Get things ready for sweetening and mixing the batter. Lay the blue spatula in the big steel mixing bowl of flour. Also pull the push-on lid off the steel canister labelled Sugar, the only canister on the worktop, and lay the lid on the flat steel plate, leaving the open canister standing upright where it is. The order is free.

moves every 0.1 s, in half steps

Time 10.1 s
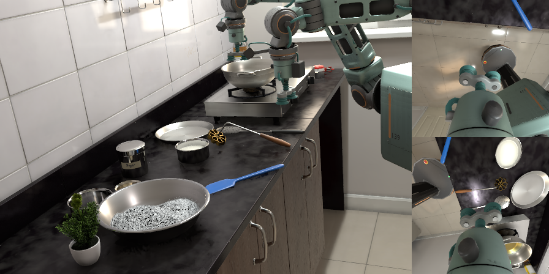C520 R517584670497600498406498535040e582533638 L539590552500600500557501582040e619537534

hold
Re510496503
Re524490508
Re533486510
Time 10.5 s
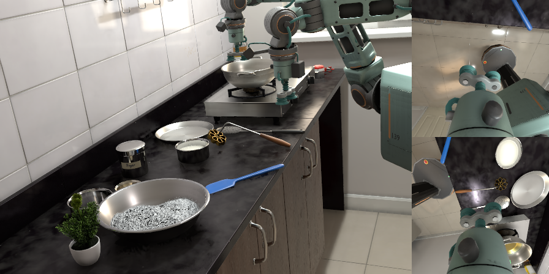C520 R517584670497600498406498535040e585532639 L539590552500600500557500582040e619537534

Re533486510
Re531488509
Re530490510
Re527492511
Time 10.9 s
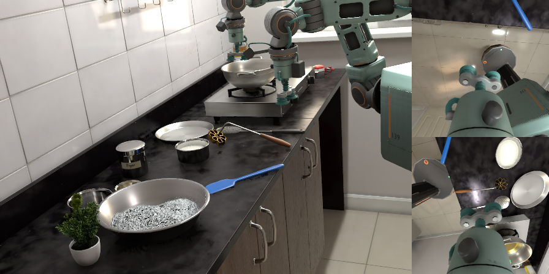C520 R517584670497600498406498535040e591529642 L539590552500600500557500582040e619537534

Re524494511
R497500498500500503500 L500500500502498501500
R486510489504500508500 L493504502506494505500
R468522476508502513500e494502465 L485508503512488507500
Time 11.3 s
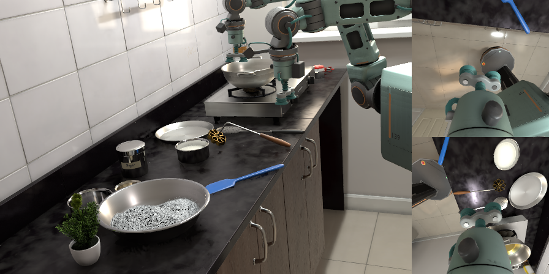C520 R515586669493600500407494535040e594528642 L538590553497600503554499584040e619537532

R450536460511502521500 L475514503520478510500
R436546452514502528500 L468518506528472513500
R430552447514502531500 L466520509532470514500
R427554444515502534500 L464520511532468514500
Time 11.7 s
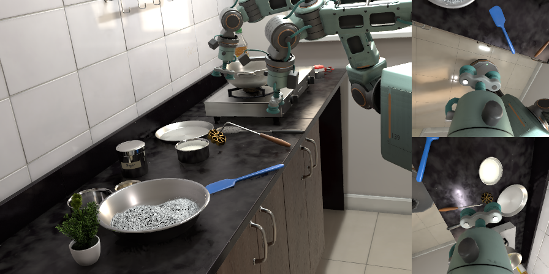C520 R501596658474596510411472535040e590530629 L531594555485597521536485592040e615539518

R426554446516502535500 L464520511533468513500
R426554446516502535500 L464520511537470511500
R425556443513502535500 L464520511538470509500e470548414
R426556441513502535500 L464520511540472507500e465560418
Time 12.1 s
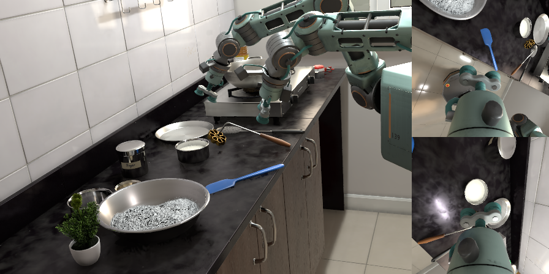C520 R485608647451585521421447531040e583537615 L523598557471586541517462591040e609547501

R425556443513502535500e462544438 L463520509541474506500e462572421
R424556445515502537500e459542459 L464522511539474505500e460582427
R424556447515502537500e454540475 L464522511540474503500e462590434
R426558449515502537500e445546483 L465522513542476501500e464596442
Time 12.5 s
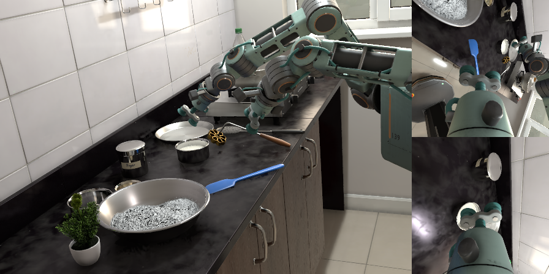C520 R468620635432566530438425525040e574546605 L515603560459570559501436577040e601565485

R425562453515502539500e434558488 L463524515544480501500e460610450
R423566459515502539500e427574484 L462528517544482501500e460626457
R423570469516500542500e419594481 L462534517544484501500e464634468
R426574481516500545500e420614477 L463538522546486502500e470632480
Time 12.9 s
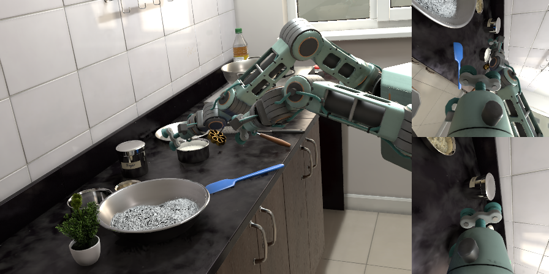C520 R452635627416540537463408515040e558561602 L507609563450547572493414551040e593590476

R434576500518500546500e427632474 L465546529548488504500e477628490
R446572514516500542500 L468554536548490504500e480634503
R461556515513500532500 L469558541545494507500e487638518
R476536512509500522500 L473558542541496509500e488622529
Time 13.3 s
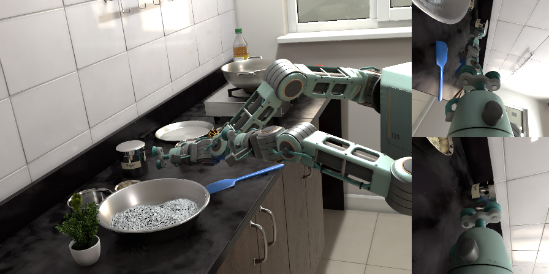C520 R441648629409512540488401504040e545588598 L500621571444519580493402519040e588619477

R490516507503500512500 L481546531530498507500e495590526
L490528523521500506500
L497514510
R500500500
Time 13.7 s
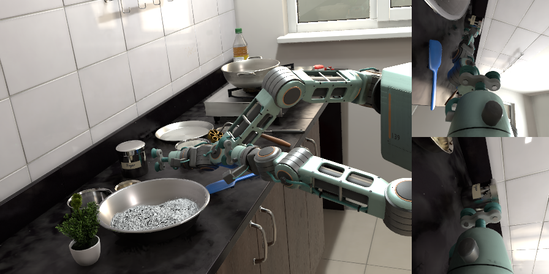C520 R441649630409509540492400504040e543593598 L497626575443507582496400506040e588633481

hold
hold
R489506512500500500460
R479514521
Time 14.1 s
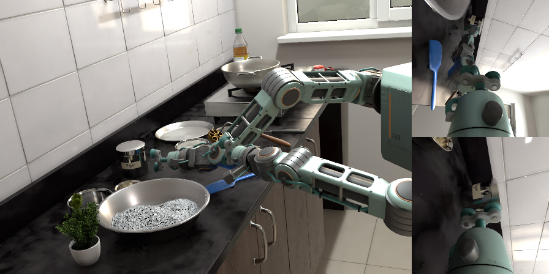C520 R439650631409509540492400504040e542594599 L498626575443507582496400506040e588633481

R473518525
R472512524
R474506518
R476502512
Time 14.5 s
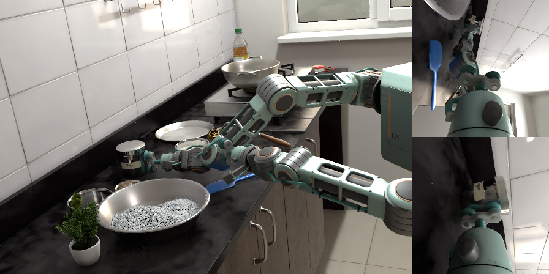C520 R433653635409509540492400504000e539599604 L497626575443507582496400506040e588633481

R476502512
R477502510
hold
R497500500
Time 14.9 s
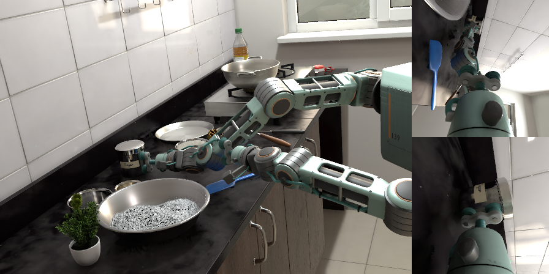C520 R429653637409509541492400504000e537602606 L497626575443507582496400506040e588633481

R500500500
hold
hold
hold
R506482499500498500500
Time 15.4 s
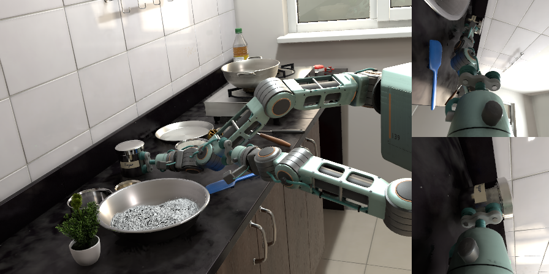C520 R429653637409509541491400504000e537602606 L498626575443507582496400506040e588633481

R514462495500496500500
R522438491500494503500e521440483
R528424489500492503500e529426482
R538420486500488500500e538412483
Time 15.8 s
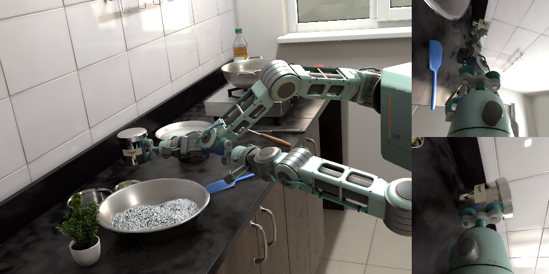C520 R434639635407510536491400503000e541589604 L497626575443507582496400506040e588633481

R551428483500484497500e547408485 L499500504
R565448477498476496500e552412484 L491502516
R578468474498470496500e550414500 L481504528
R583486473500468497500e543422515 L472506544
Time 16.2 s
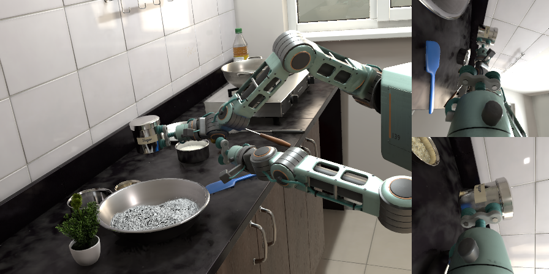C520 R450630629403514518486401502000e552569601 L495627579443507582496400506040e586632485

R583496473500466497500e539436517 L463510555e473506562
R582500472498464499500e532444527 L457512560500498500500e471510574
R583502467498462503500e527458521 L457512560e473504578
R580500471500464507500e521476506 L460510560
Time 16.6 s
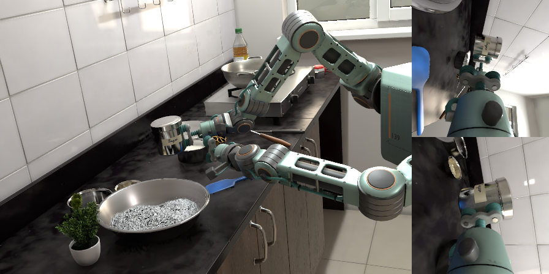C520 R468630623401514492486401499000e560557605 L486629592443507582496400506040e579633500

R572500474500470510500e511490498 L462508557
R554498478498478509500e501502496 L469508544
R535500487498484506500e493512490 L480506530
R517500491499490504500e491516488 L489504514
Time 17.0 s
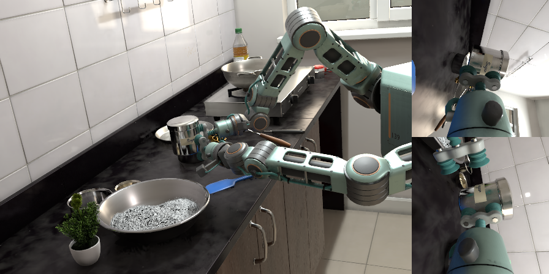C520 R479630620403510479490401498000e562555605 L480631600443507582496400506040e576631513

hold
hold
hold
R500498500498498503500
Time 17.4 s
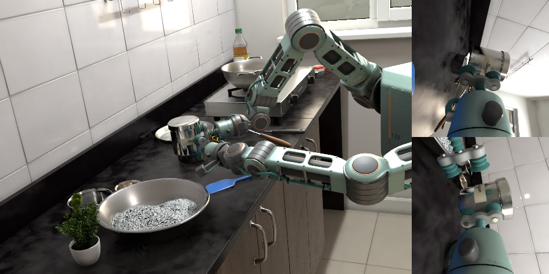C520 R479630619403510478491400498000e562556604 L480631600443507582496400506040e576630514

hold
L497500510
L494500528
L489500542
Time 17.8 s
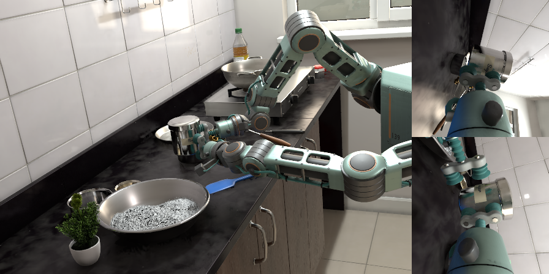C520 R479630619403509477491400498000e561557603 L479631604443507582496400506040e575630517

L485500543
R498500499 L486498535
L489494522
L492488511
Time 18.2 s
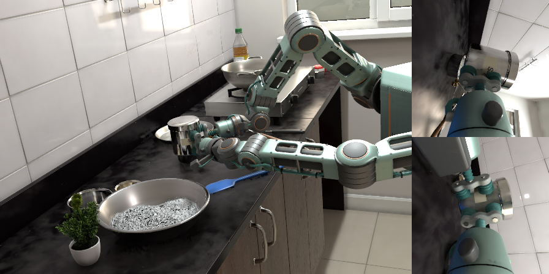C520 R479630620403509477491400498000e561557604 L476630611443507582496400506040e574627528

L496482505
L499478502
L502478501
L502474501
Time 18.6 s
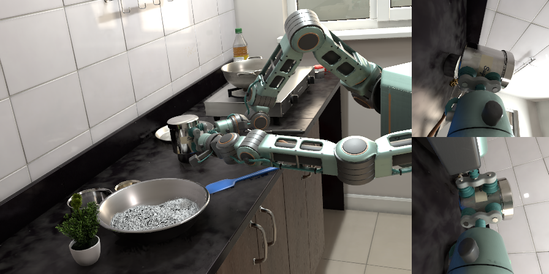C520 R479629620403508477492400500000e561556604 L475627611443507582496400506040e574625529

L500474503
L499476504
hold
hold
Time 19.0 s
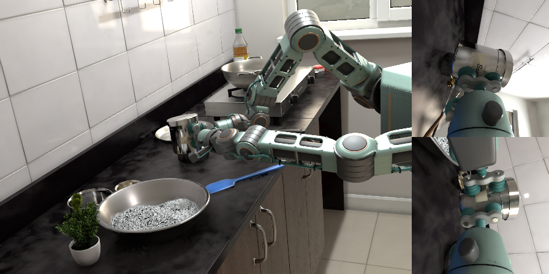C520 R479629620403509477491400499000e561557604 L475624611443507582496400506040e574623529

hold
hold
hold
L506504492
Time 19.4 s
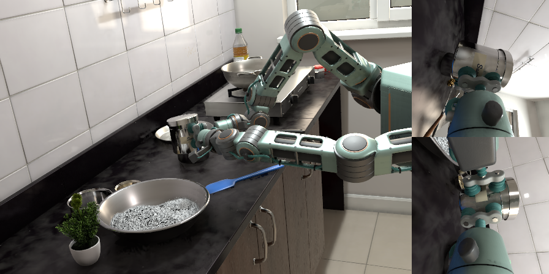C520 R479629620403509477491400499000e561556604 L476624611443507582496400506040e574623529

L515510481
L526498462495500496500
R498498499 L540484445489500492500
R486498505500506500500 L553472430483500492500e511496403
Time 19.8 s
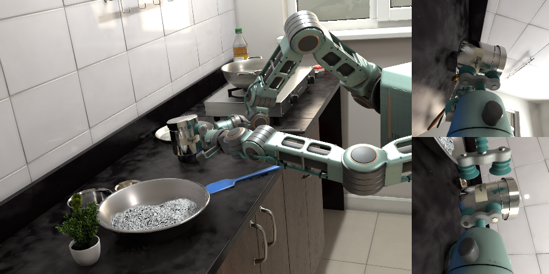C520 R478630619403510478491400497000e561557603 L482623602443513581492401511040e575625515

R470498513500514497500 L559470422478500493500
R451498521498522493500e491470574 L565476421471500495500e521478406
R437496527498530493500e484492553 L569480422466500499500e525476414
R427496530499536494500e474514531 L572486419460498503500
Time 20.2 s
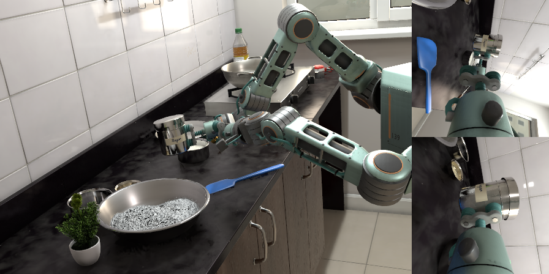C520 R467630624401515496485401500000e559552617 L497618584442531575491406532040e579622495

R426496531500538497500 L573490420458500506500
R425496533500538503500 L575492421455500506500
R425500533500538507500 L574494423454502505500
R425510533500536510500 L574492423455502503500
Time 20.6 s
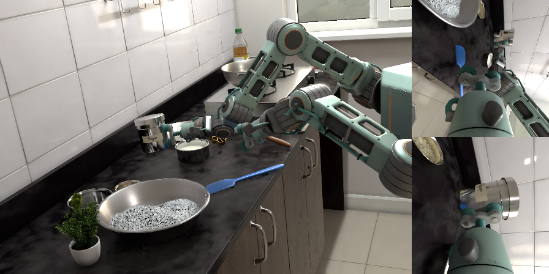C520 R450630631404514524486401503000e551561618 L513616567439551561496421561040e587610479

R427524533502534511500 L574492423455502503500
R443550525501524508500 L575494421453504502500
R462574517500514507500e457596485 L575492421454504500500
R478580513501508506500 L575490424454504500500e553420467
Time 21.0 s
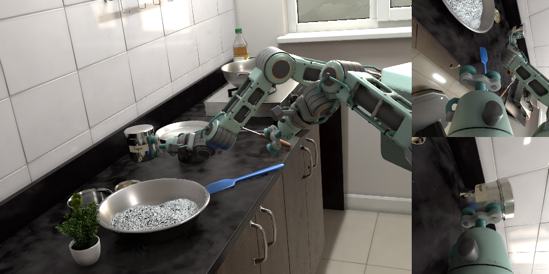C520 R439642636408509539491400504000e540580615 L529614550438566543499445584040e596596469

R486574509 L575492424453506499500e566402470
R491556506 L577492423453506499500e578396474
R498536503500500500530 L577492423454506498500e586396483
R502516501 L577492423455506496500e590402491
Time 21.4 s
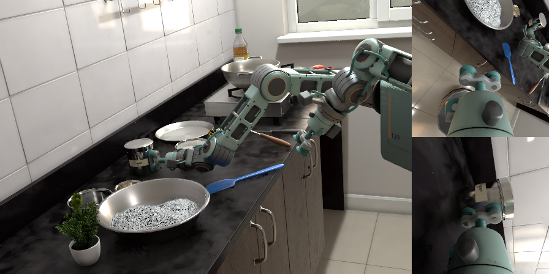C520 R437653637409509540491400503000e536592614 L545613533439577521503477597040e613576463

L577490423455506496500e591410499
R500500500499500502500 L571492426456508495500e591418506
L565494434459506494500e586428513
L550494448468504496500e564452511
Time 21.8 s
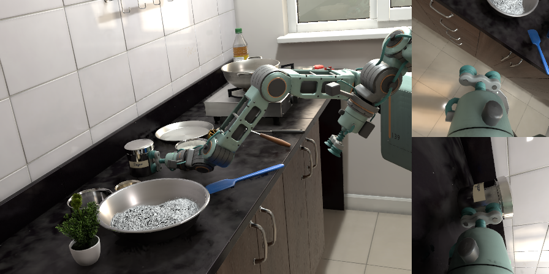C520 R437653637409509540492400504040e536593614 L560612518442581499508507599040e632558463

L535494464480502497500e541472509
L516498482490502497500e521484506
R500502500 L504500495
hold
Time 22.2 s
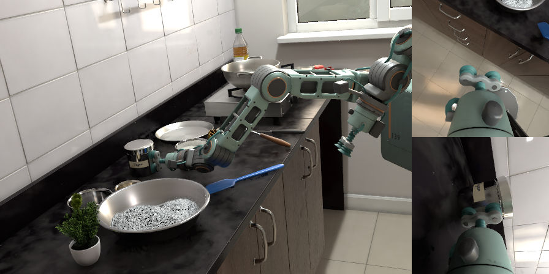C520 R437653637409509540492400504040e536593614 L563611515443582494509514599040e638555464

L500500500
hold
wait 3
R503498500498500499500
R515488494491500496500
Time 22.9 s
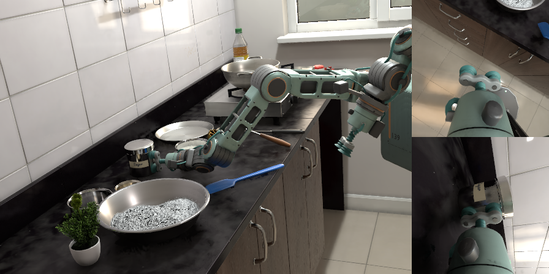C520 R437653637409509540492400504040e536593614 L563611515443582494509514599040e638555464

R527476488483500492500
R531464486472500484500
R530454487463500479500
R519450492457500475500
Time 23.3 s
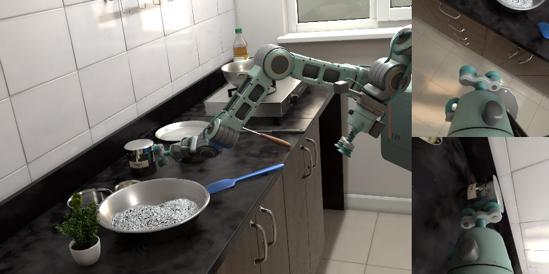C520 R443646634411526537482405523040e541576620 L563611514443582494509513599040e638555464

R507450498453502472500
R501450498453504472500
R500452500453506472500
R497456500455508470500
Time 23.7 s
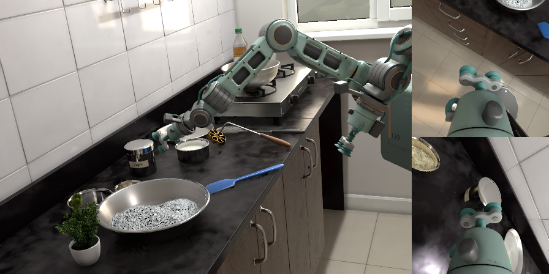C520 R444636633420555525465424555040e547561636 L563611515443582494509514599040e638555464

R496460502456508469500
R494470505456510469500
R488480509457512467500
R482490511460514467500
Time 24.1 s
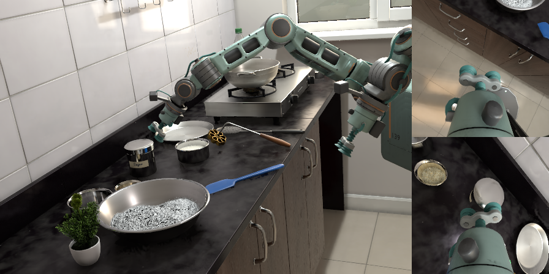C520 R443629634438578509456456579040e547561646 L563611515443582494509514599040e638555464

R479496511461514465500
R479500511463514467500
R480502513467514470500
R486502509475510476500
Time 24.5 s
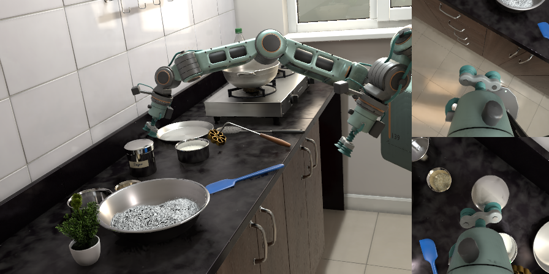C520 R438628637458591491459490591040e539574647 L563611515443582494509514599040e638555464

R491500506483508482500
hold
hold
R502498501500500500500
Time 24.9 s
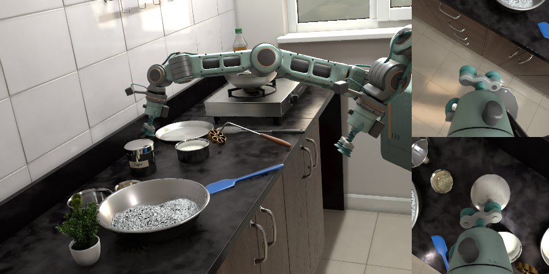C520 R437628638465593486462500593040e536581644 L563611515443582494509514599040e638555464

R502500501
R500504500500500500460
R497516500502500494500
R498528503503500490500
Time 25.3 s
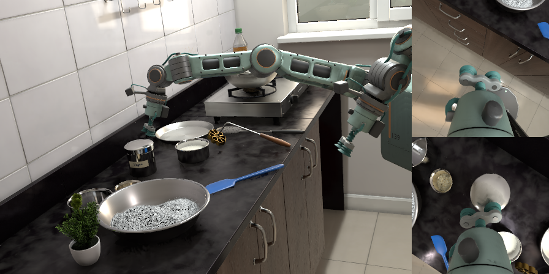C520 R437630638467593486462500593040e535584643 L563611515443582494509514599040e638555464

R496538502503500490500
R498540503504500491500
R499532502
R500520500
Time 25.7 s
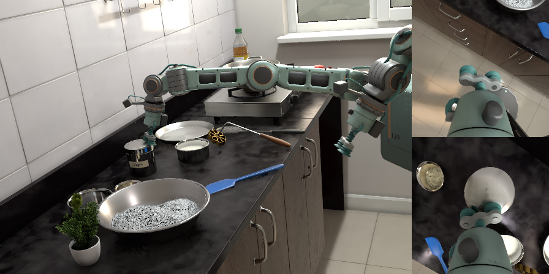C520 R436637638473596489463500593000e532593640 L563611515443582494509514599040e638555464

R502510501
hold
hold
R500504500
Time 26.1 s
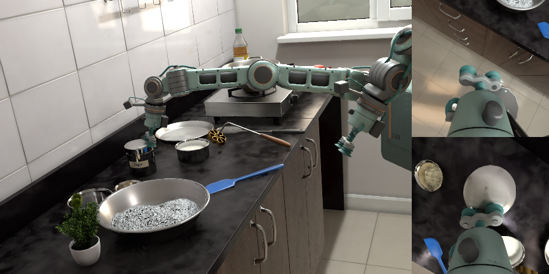C520 R437638638473596489462500593000e532593641 L563611515443582494509514599040e638555464

hold
hold
hold
R493504502
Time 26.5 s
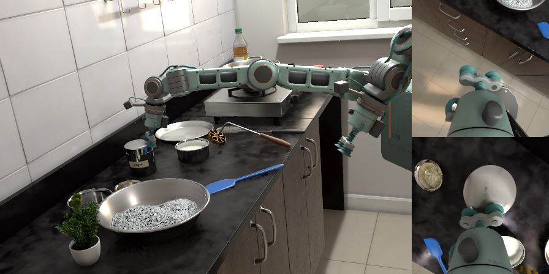C520 R437639638473596489462500593000e532592641 L563611515443582494509514599040e638555464

R489504502
R487506500e491540498
R489506502
hold
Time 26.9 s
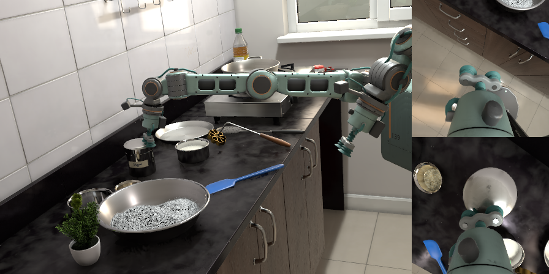C520 R435639638473596489463500593000e530600640 L563611515443582494509514599040e638555464

hold
hold
hold
hold
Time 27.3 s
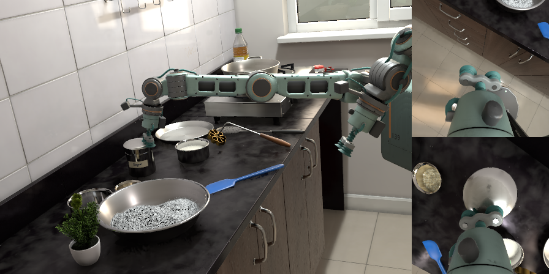C520 R435639639473596490463499593000e530601640 L563611514443582494509513599040e638555464

hold
R502490501e502474507
R506478502e508452509
R507464500496500502500e511450508
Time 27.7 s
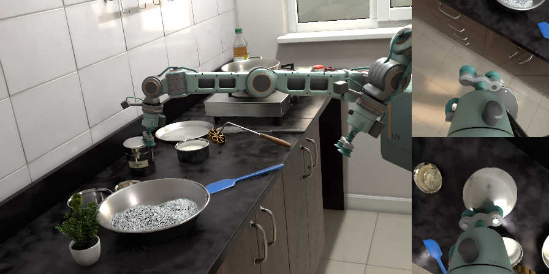C520 R435637639473596490462499593000e531596640 L563611515443582494509514599040e638555464

R507458498495500504500e509462504
R506460499492500504500e508470506
R503470500e507478508
R499482502
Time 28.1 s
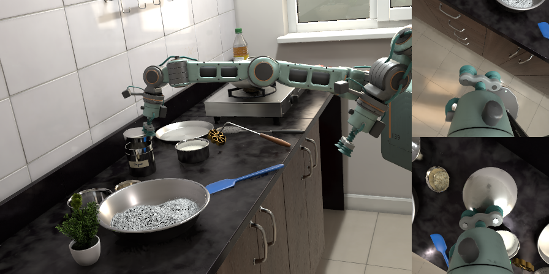C520 R436629639471595488463500593000e533589641 L563611515443582494509514599040e638554464

hold
R500500500
hold
hold
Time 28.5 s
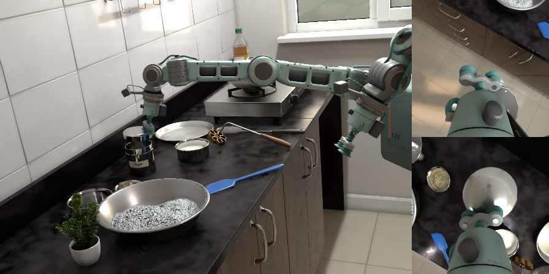C520 R436628639471595488463500593000e533589641 L563611515443582494509514599040e638554464

R505496516496504505500
R512496534498510509500
R527492553500518510500
R535492569502526511500
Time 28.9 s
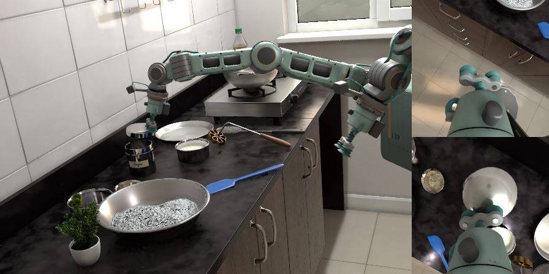C520 R439628645466594492470497595000e537577648 L563611514443582494509513599040e638554464

R538496582500530513500
R539502590500530513500
R539508595498530509500
R536514595495530506500e535476559
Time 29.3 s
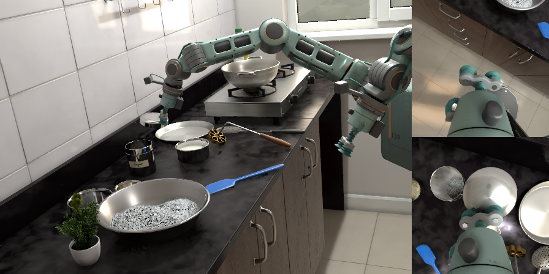C520 R448628665457590503493494600000e547566664 L563611515443582494509513599040e638554464

R534522594495530504500e529490555
R534528591493530500500e519506557
R531534591491528496500e512516554
R528538592489528494500e505522546
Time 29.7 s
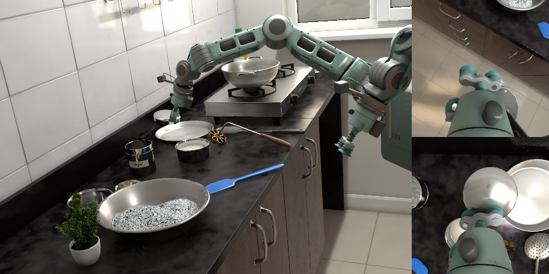C520 R455634685459591509515497599000e551566675 L563611514443582494509513599040e638555464

R525542589489528494500e501528541
R526544588490526493500e495534536
R524542584492524491500e494534528
R522538577490524493500e492534524
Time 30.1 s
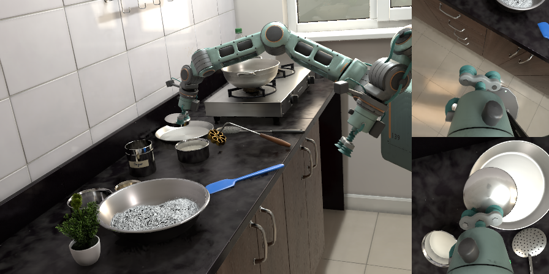C520 R461643704468594511535501594000e550573681 L563611515443582494509513599040e638555464

R516530558494520495500e495528519
R511520538496512499500e496518515
R507508518499506502500e499510512
hold
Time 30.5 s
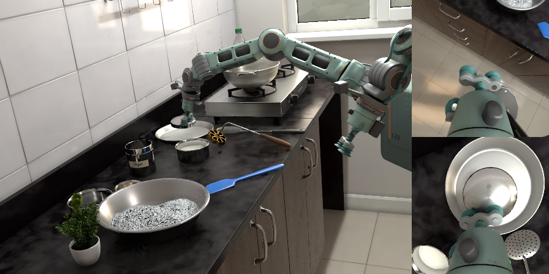C520 R463648713473595513545501589000e549577683 L563611515443582494509514599040e638555464

R500500500
hold
R499502502
R499510504494500498500
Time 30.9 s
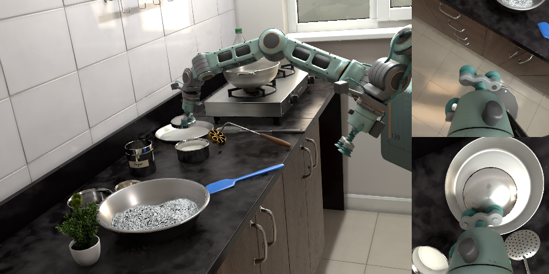C520 R463648713473595513545501589000e549578684 L563611515443582494509514599040e638555464

R498522509492500491500
R496534512491500486500
R498540513491500483500
R498538509493500490500
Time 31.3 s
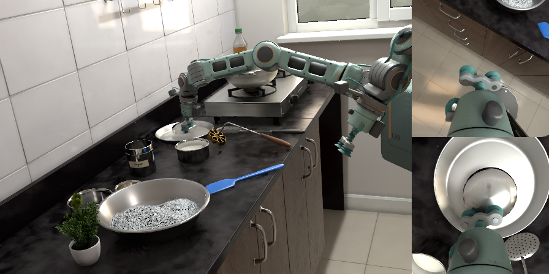C520 R463655715484598508545500589000e542588679 L563611515443582494509514599040e638555464

R499528504498500496530
R500514503
R500504500499500502500
R499504502
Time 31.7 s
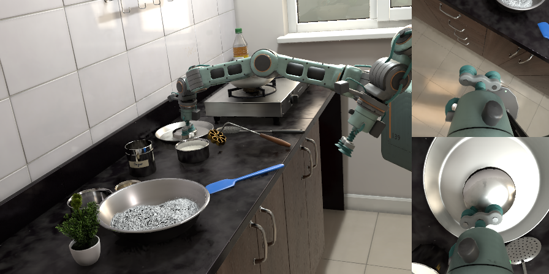C520 R463658716487599508545499589040e540592678 L563611514443582494509513599040e638555464

hold
hold
hold
hold
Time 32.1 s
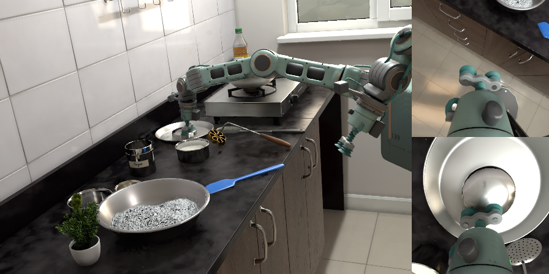C520 R463658716486599507545500589040e540592679 L563611515443582494509514599040e638555464

hold
R501480498502498504500
R502460491504496508500
R507448468508482513500
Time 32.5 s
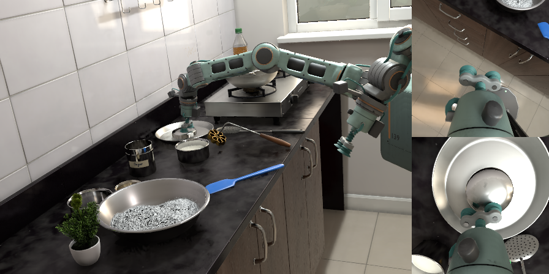C520 R463653715482598509542500591040e542587679 L563611515443582494509514599040e638555464

R515444444512468517500
R519446429515460519500
R518454423518456519500
R518460421519456517500
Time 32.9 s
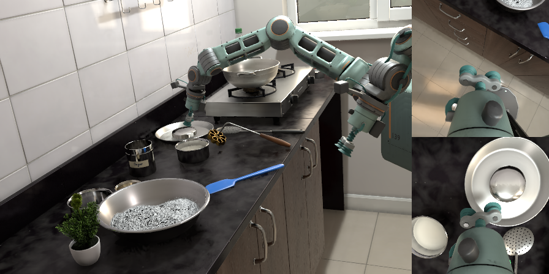C520 R467642699465593512513492599040e556569685 L563611515443582494509514599040e638555464

R519464419520456513500e545442497
R520470417520454510500e534448485
R520478415520454507500
R521486413518454503500
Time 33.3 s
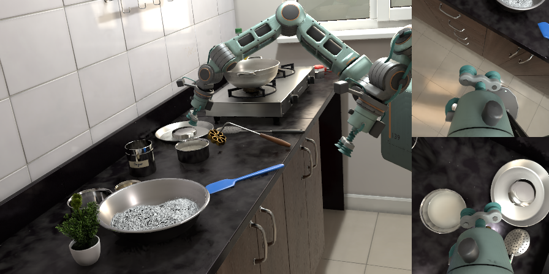C520 R471636680453588512480476595040e564557683 L563611515443582494509514599040e638554464

R519492412517452501500
R519498412517452498500
R521502410518452496500
R521504410518452496500
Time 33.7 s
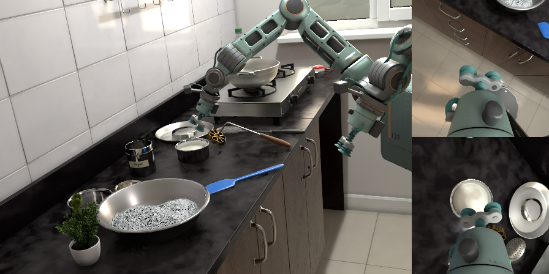C520 R476636661451587507448465577040e566551676 L563611515443582494509514599040e638554464

R521504410515452497500
R521504410515452497500
R521504413516452499500
R521504410517450501500
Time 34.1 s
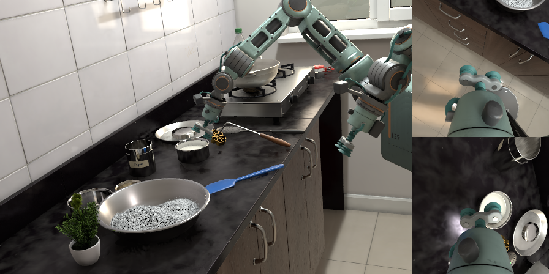C520 R480637641451587500424457549040e565547667 L563611515443582494509514599040e638554464

R521504410517452501500
R521506410516452502500
R521508413516452499500
R520516415516452495500
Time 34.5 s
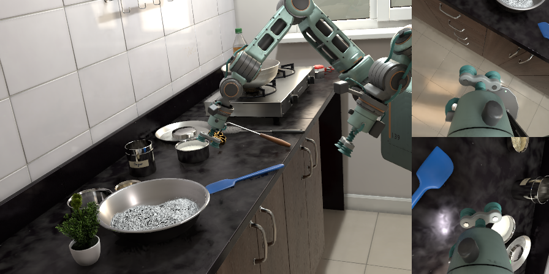C520 R485639622453588493412453512040e564545657 L563611515443582494509514599040e638554464

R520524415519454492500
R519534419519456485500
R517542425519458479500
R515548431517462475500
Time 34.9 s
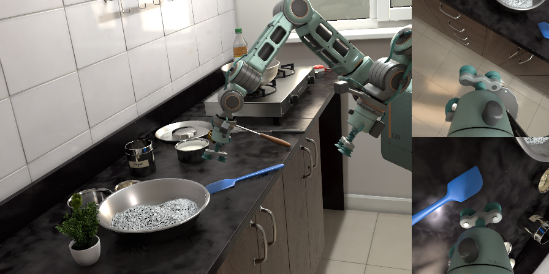C520 R489647605467594493409466476040e560547642 L563611514443582494509514599040e638554464

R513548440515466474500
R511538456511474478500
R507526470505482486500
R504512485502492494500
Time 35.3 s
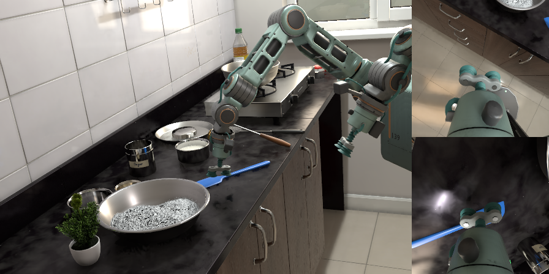C520 R491654596481598495411481458040e554553631 L563611514443582494509514599040e638554464

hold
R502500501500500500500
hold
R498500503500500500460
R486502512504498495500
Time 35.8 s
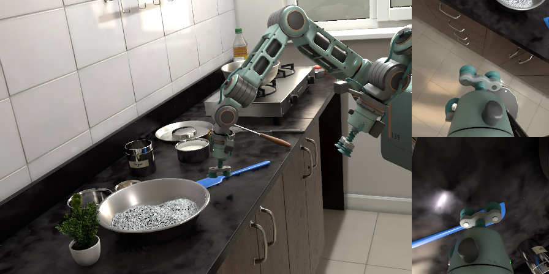C520 R491654596481598495411481458040e554554630 L563611515443582494509514599040e638554464

R475506523506496492500
R462512534508496489500
R459520537510496487500
R473524525507496490500
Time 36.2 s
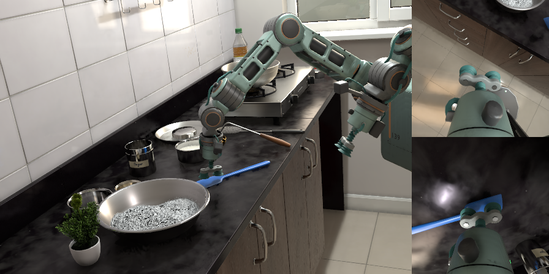C520 R484657602489599501411491455000e549559628 L563611515443582494509514599040e638554464

R489526512
R498524503
R500522500
R501512498500500500500
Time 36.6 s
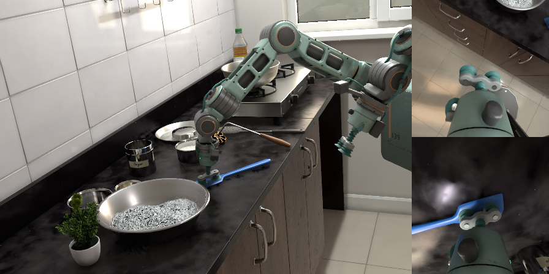C520 R482662604492600502412494454000e546563627 L563611515443582494509514599040e638554464

hold
R498504499
hold
R498500499
R498482499499494504500
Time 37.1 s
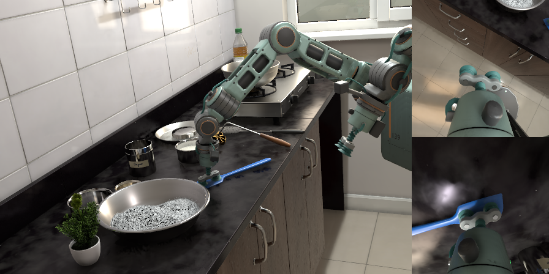C520 R482662604492600502412494453000e546563627 L563611515443582494509514599040e638555464

R498458496498488509500
R498426493496480512500
R497404490495472516500
R492402484496466522500
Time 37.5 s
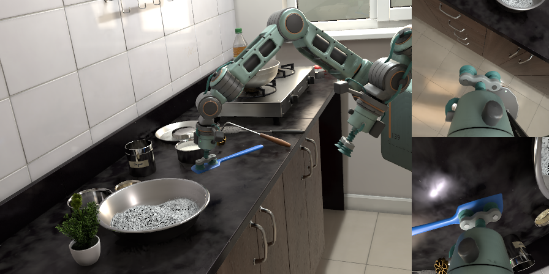C520 R481648602484599499420486442000e553555629 L563611515443582494509513599040e638554464

R488416476499460522500
R483444467500458520500
R477472460503456520500
R476490456505456519500
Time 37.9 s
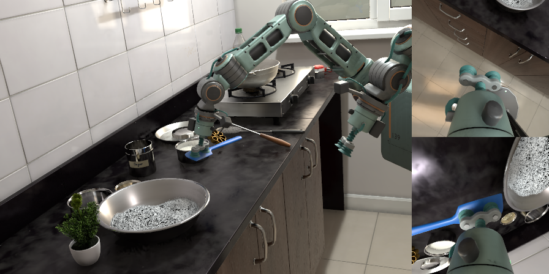C520 R477635594469595492449476418000e559549627 L563611515443582494509514599040e638554464

R477496455507458518500
R477496455508458519500
R478498456510458520500
R477498455510458520500
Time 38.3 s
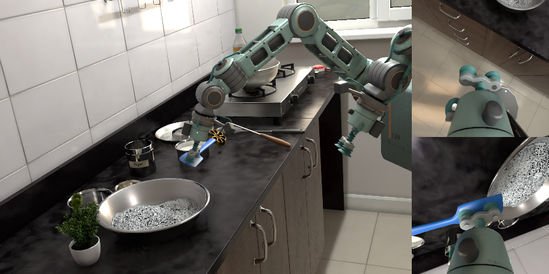C520 R472634584460591488480479404000e559551620 L563611515443582494509514599040e638554464

R477498455510458520500
R478500456511458518500
R479502459515458517500
R479502459518458513500
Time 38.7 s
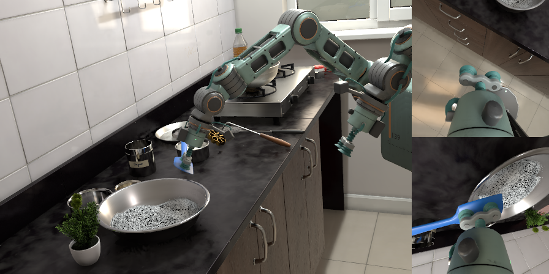C520 R468634574453587485513490401000e559554612 L563611515443582494509514599040e638554464

R480504460519460512500
R482506461521460509500
R481508463522458507500
R482508464522458504500
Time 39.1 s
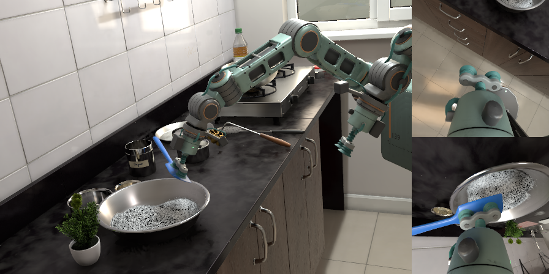C520 R463635566452587485543508410000e557561604 L563611515443582494509514599040e638554464

R481508465523460503500
R483508467523460503500
R484510465522460501500
R484510465520460503500
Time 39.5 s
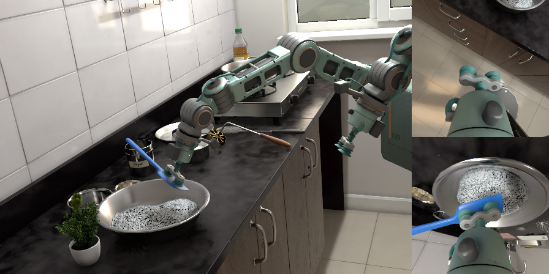C520 R460637558455588487567524430000e554570598 L563611515443582494509514599040e638554464

R483508469519462502500
R487506478514472501500
R492504484510480500500
hold
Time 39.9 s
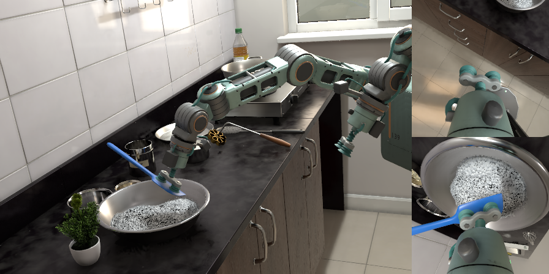C520 R457639553456589488578532447000e551577595 L563611515443582494509514599040e638554464

R501500498500496497500
hold
hold
R500512500499500492500
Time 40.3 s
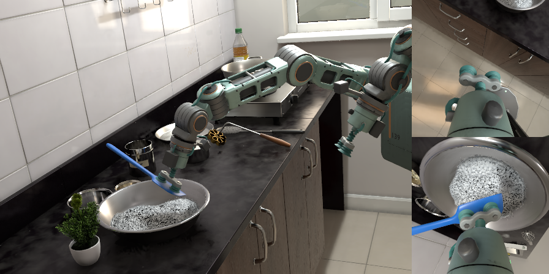C520 R457639553457589488579531447000e551578595 L563611515443582494509514599040e638554464

R500526500497502485500
R500540500496502479500
R502548501495502476500
R504550501496502479500
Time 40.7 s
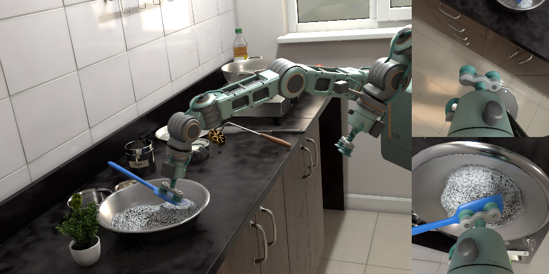C520 R458648553470594487581518444000e545587598 L563611515443582494509514599040e638555464

R504546501495502484500
R503536500497500490500
R500524500500500497530
R500512500
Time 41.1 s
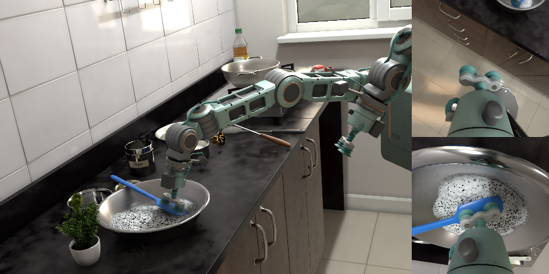C520 R458655553474596486581514444000e542594599 L563611515443582494509514599040e638554464

hold
hold
hold
hold
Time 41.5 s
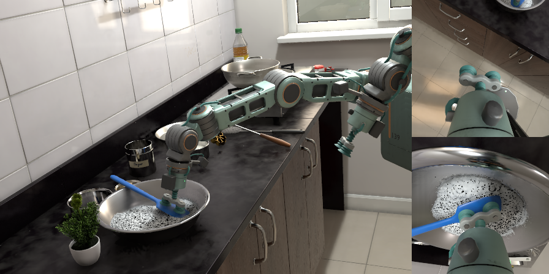C520 R458655553475596486582513444040e542594599 L563611515443582494509514599040e638554464

hold
hold
hold
R505484504
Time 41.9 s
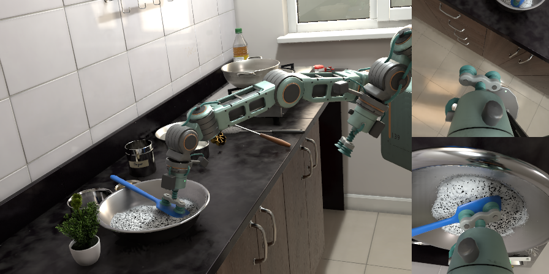C520 R458655553475596486582513444040e542594599 L563611515443582494509514599040e638554464

R511466506
R522446511499500502500
R531434516496500505500
R543428523496500509500
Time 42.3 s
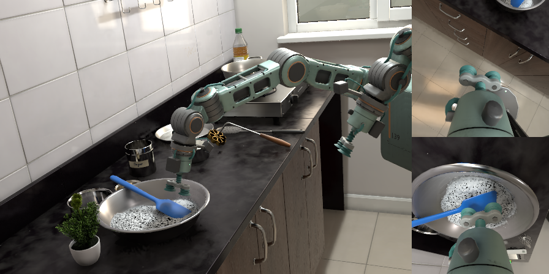C520 R463643556472595484581514443040e547580600 L563611515443582494509513599040e638554464

R553430530494500511500
R559432532493500512500
R560434533492500514500
R556440532495500514500
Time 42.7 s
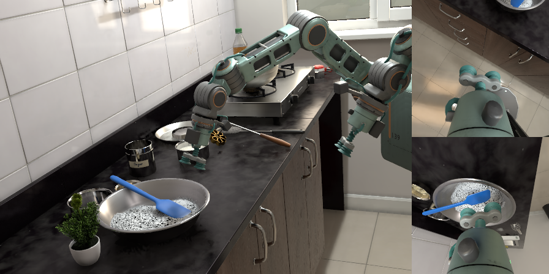C520 R476628563462590478579520442040e563556603 L563611515443582494509513599040e638555464

R551446529496500512500e572440504
R538460519496500509500
R525474514496500505500
R511488506
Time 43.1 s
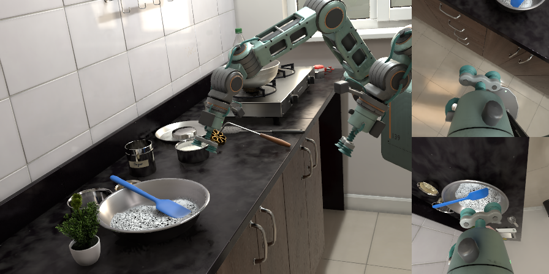C520 R483620567456587476578523442040e575546604 L563611515443582494509514599040e638555464

hold
R500500500
L500500500
hold
hold
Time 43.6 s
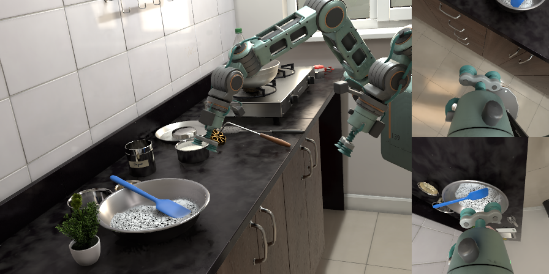C520 R483620567457587476578523442040e576545604 L563611515443582494509514599040e638555464

hold
hold
hold
R500500500
hold
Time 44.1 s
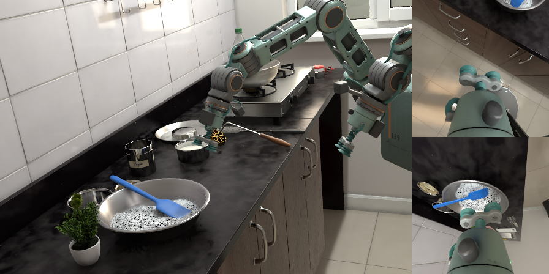C520 R483620567457587476578523442040e576545604 L563611515443582494509514599040e638555464

hold
hold
hold
hold
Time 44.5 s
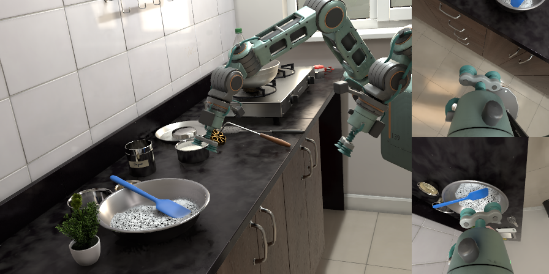C520 R483620567457587476578523442040e576545604 L563611515443582494509514599040e638555464

hold
hold
hold
hold
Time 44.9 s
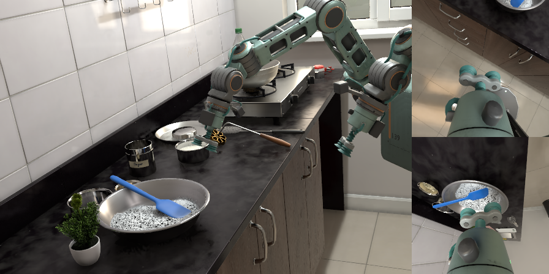C520 R483620567457587476578523442040e576545604 L563611515443582494509514599040e638555464

done
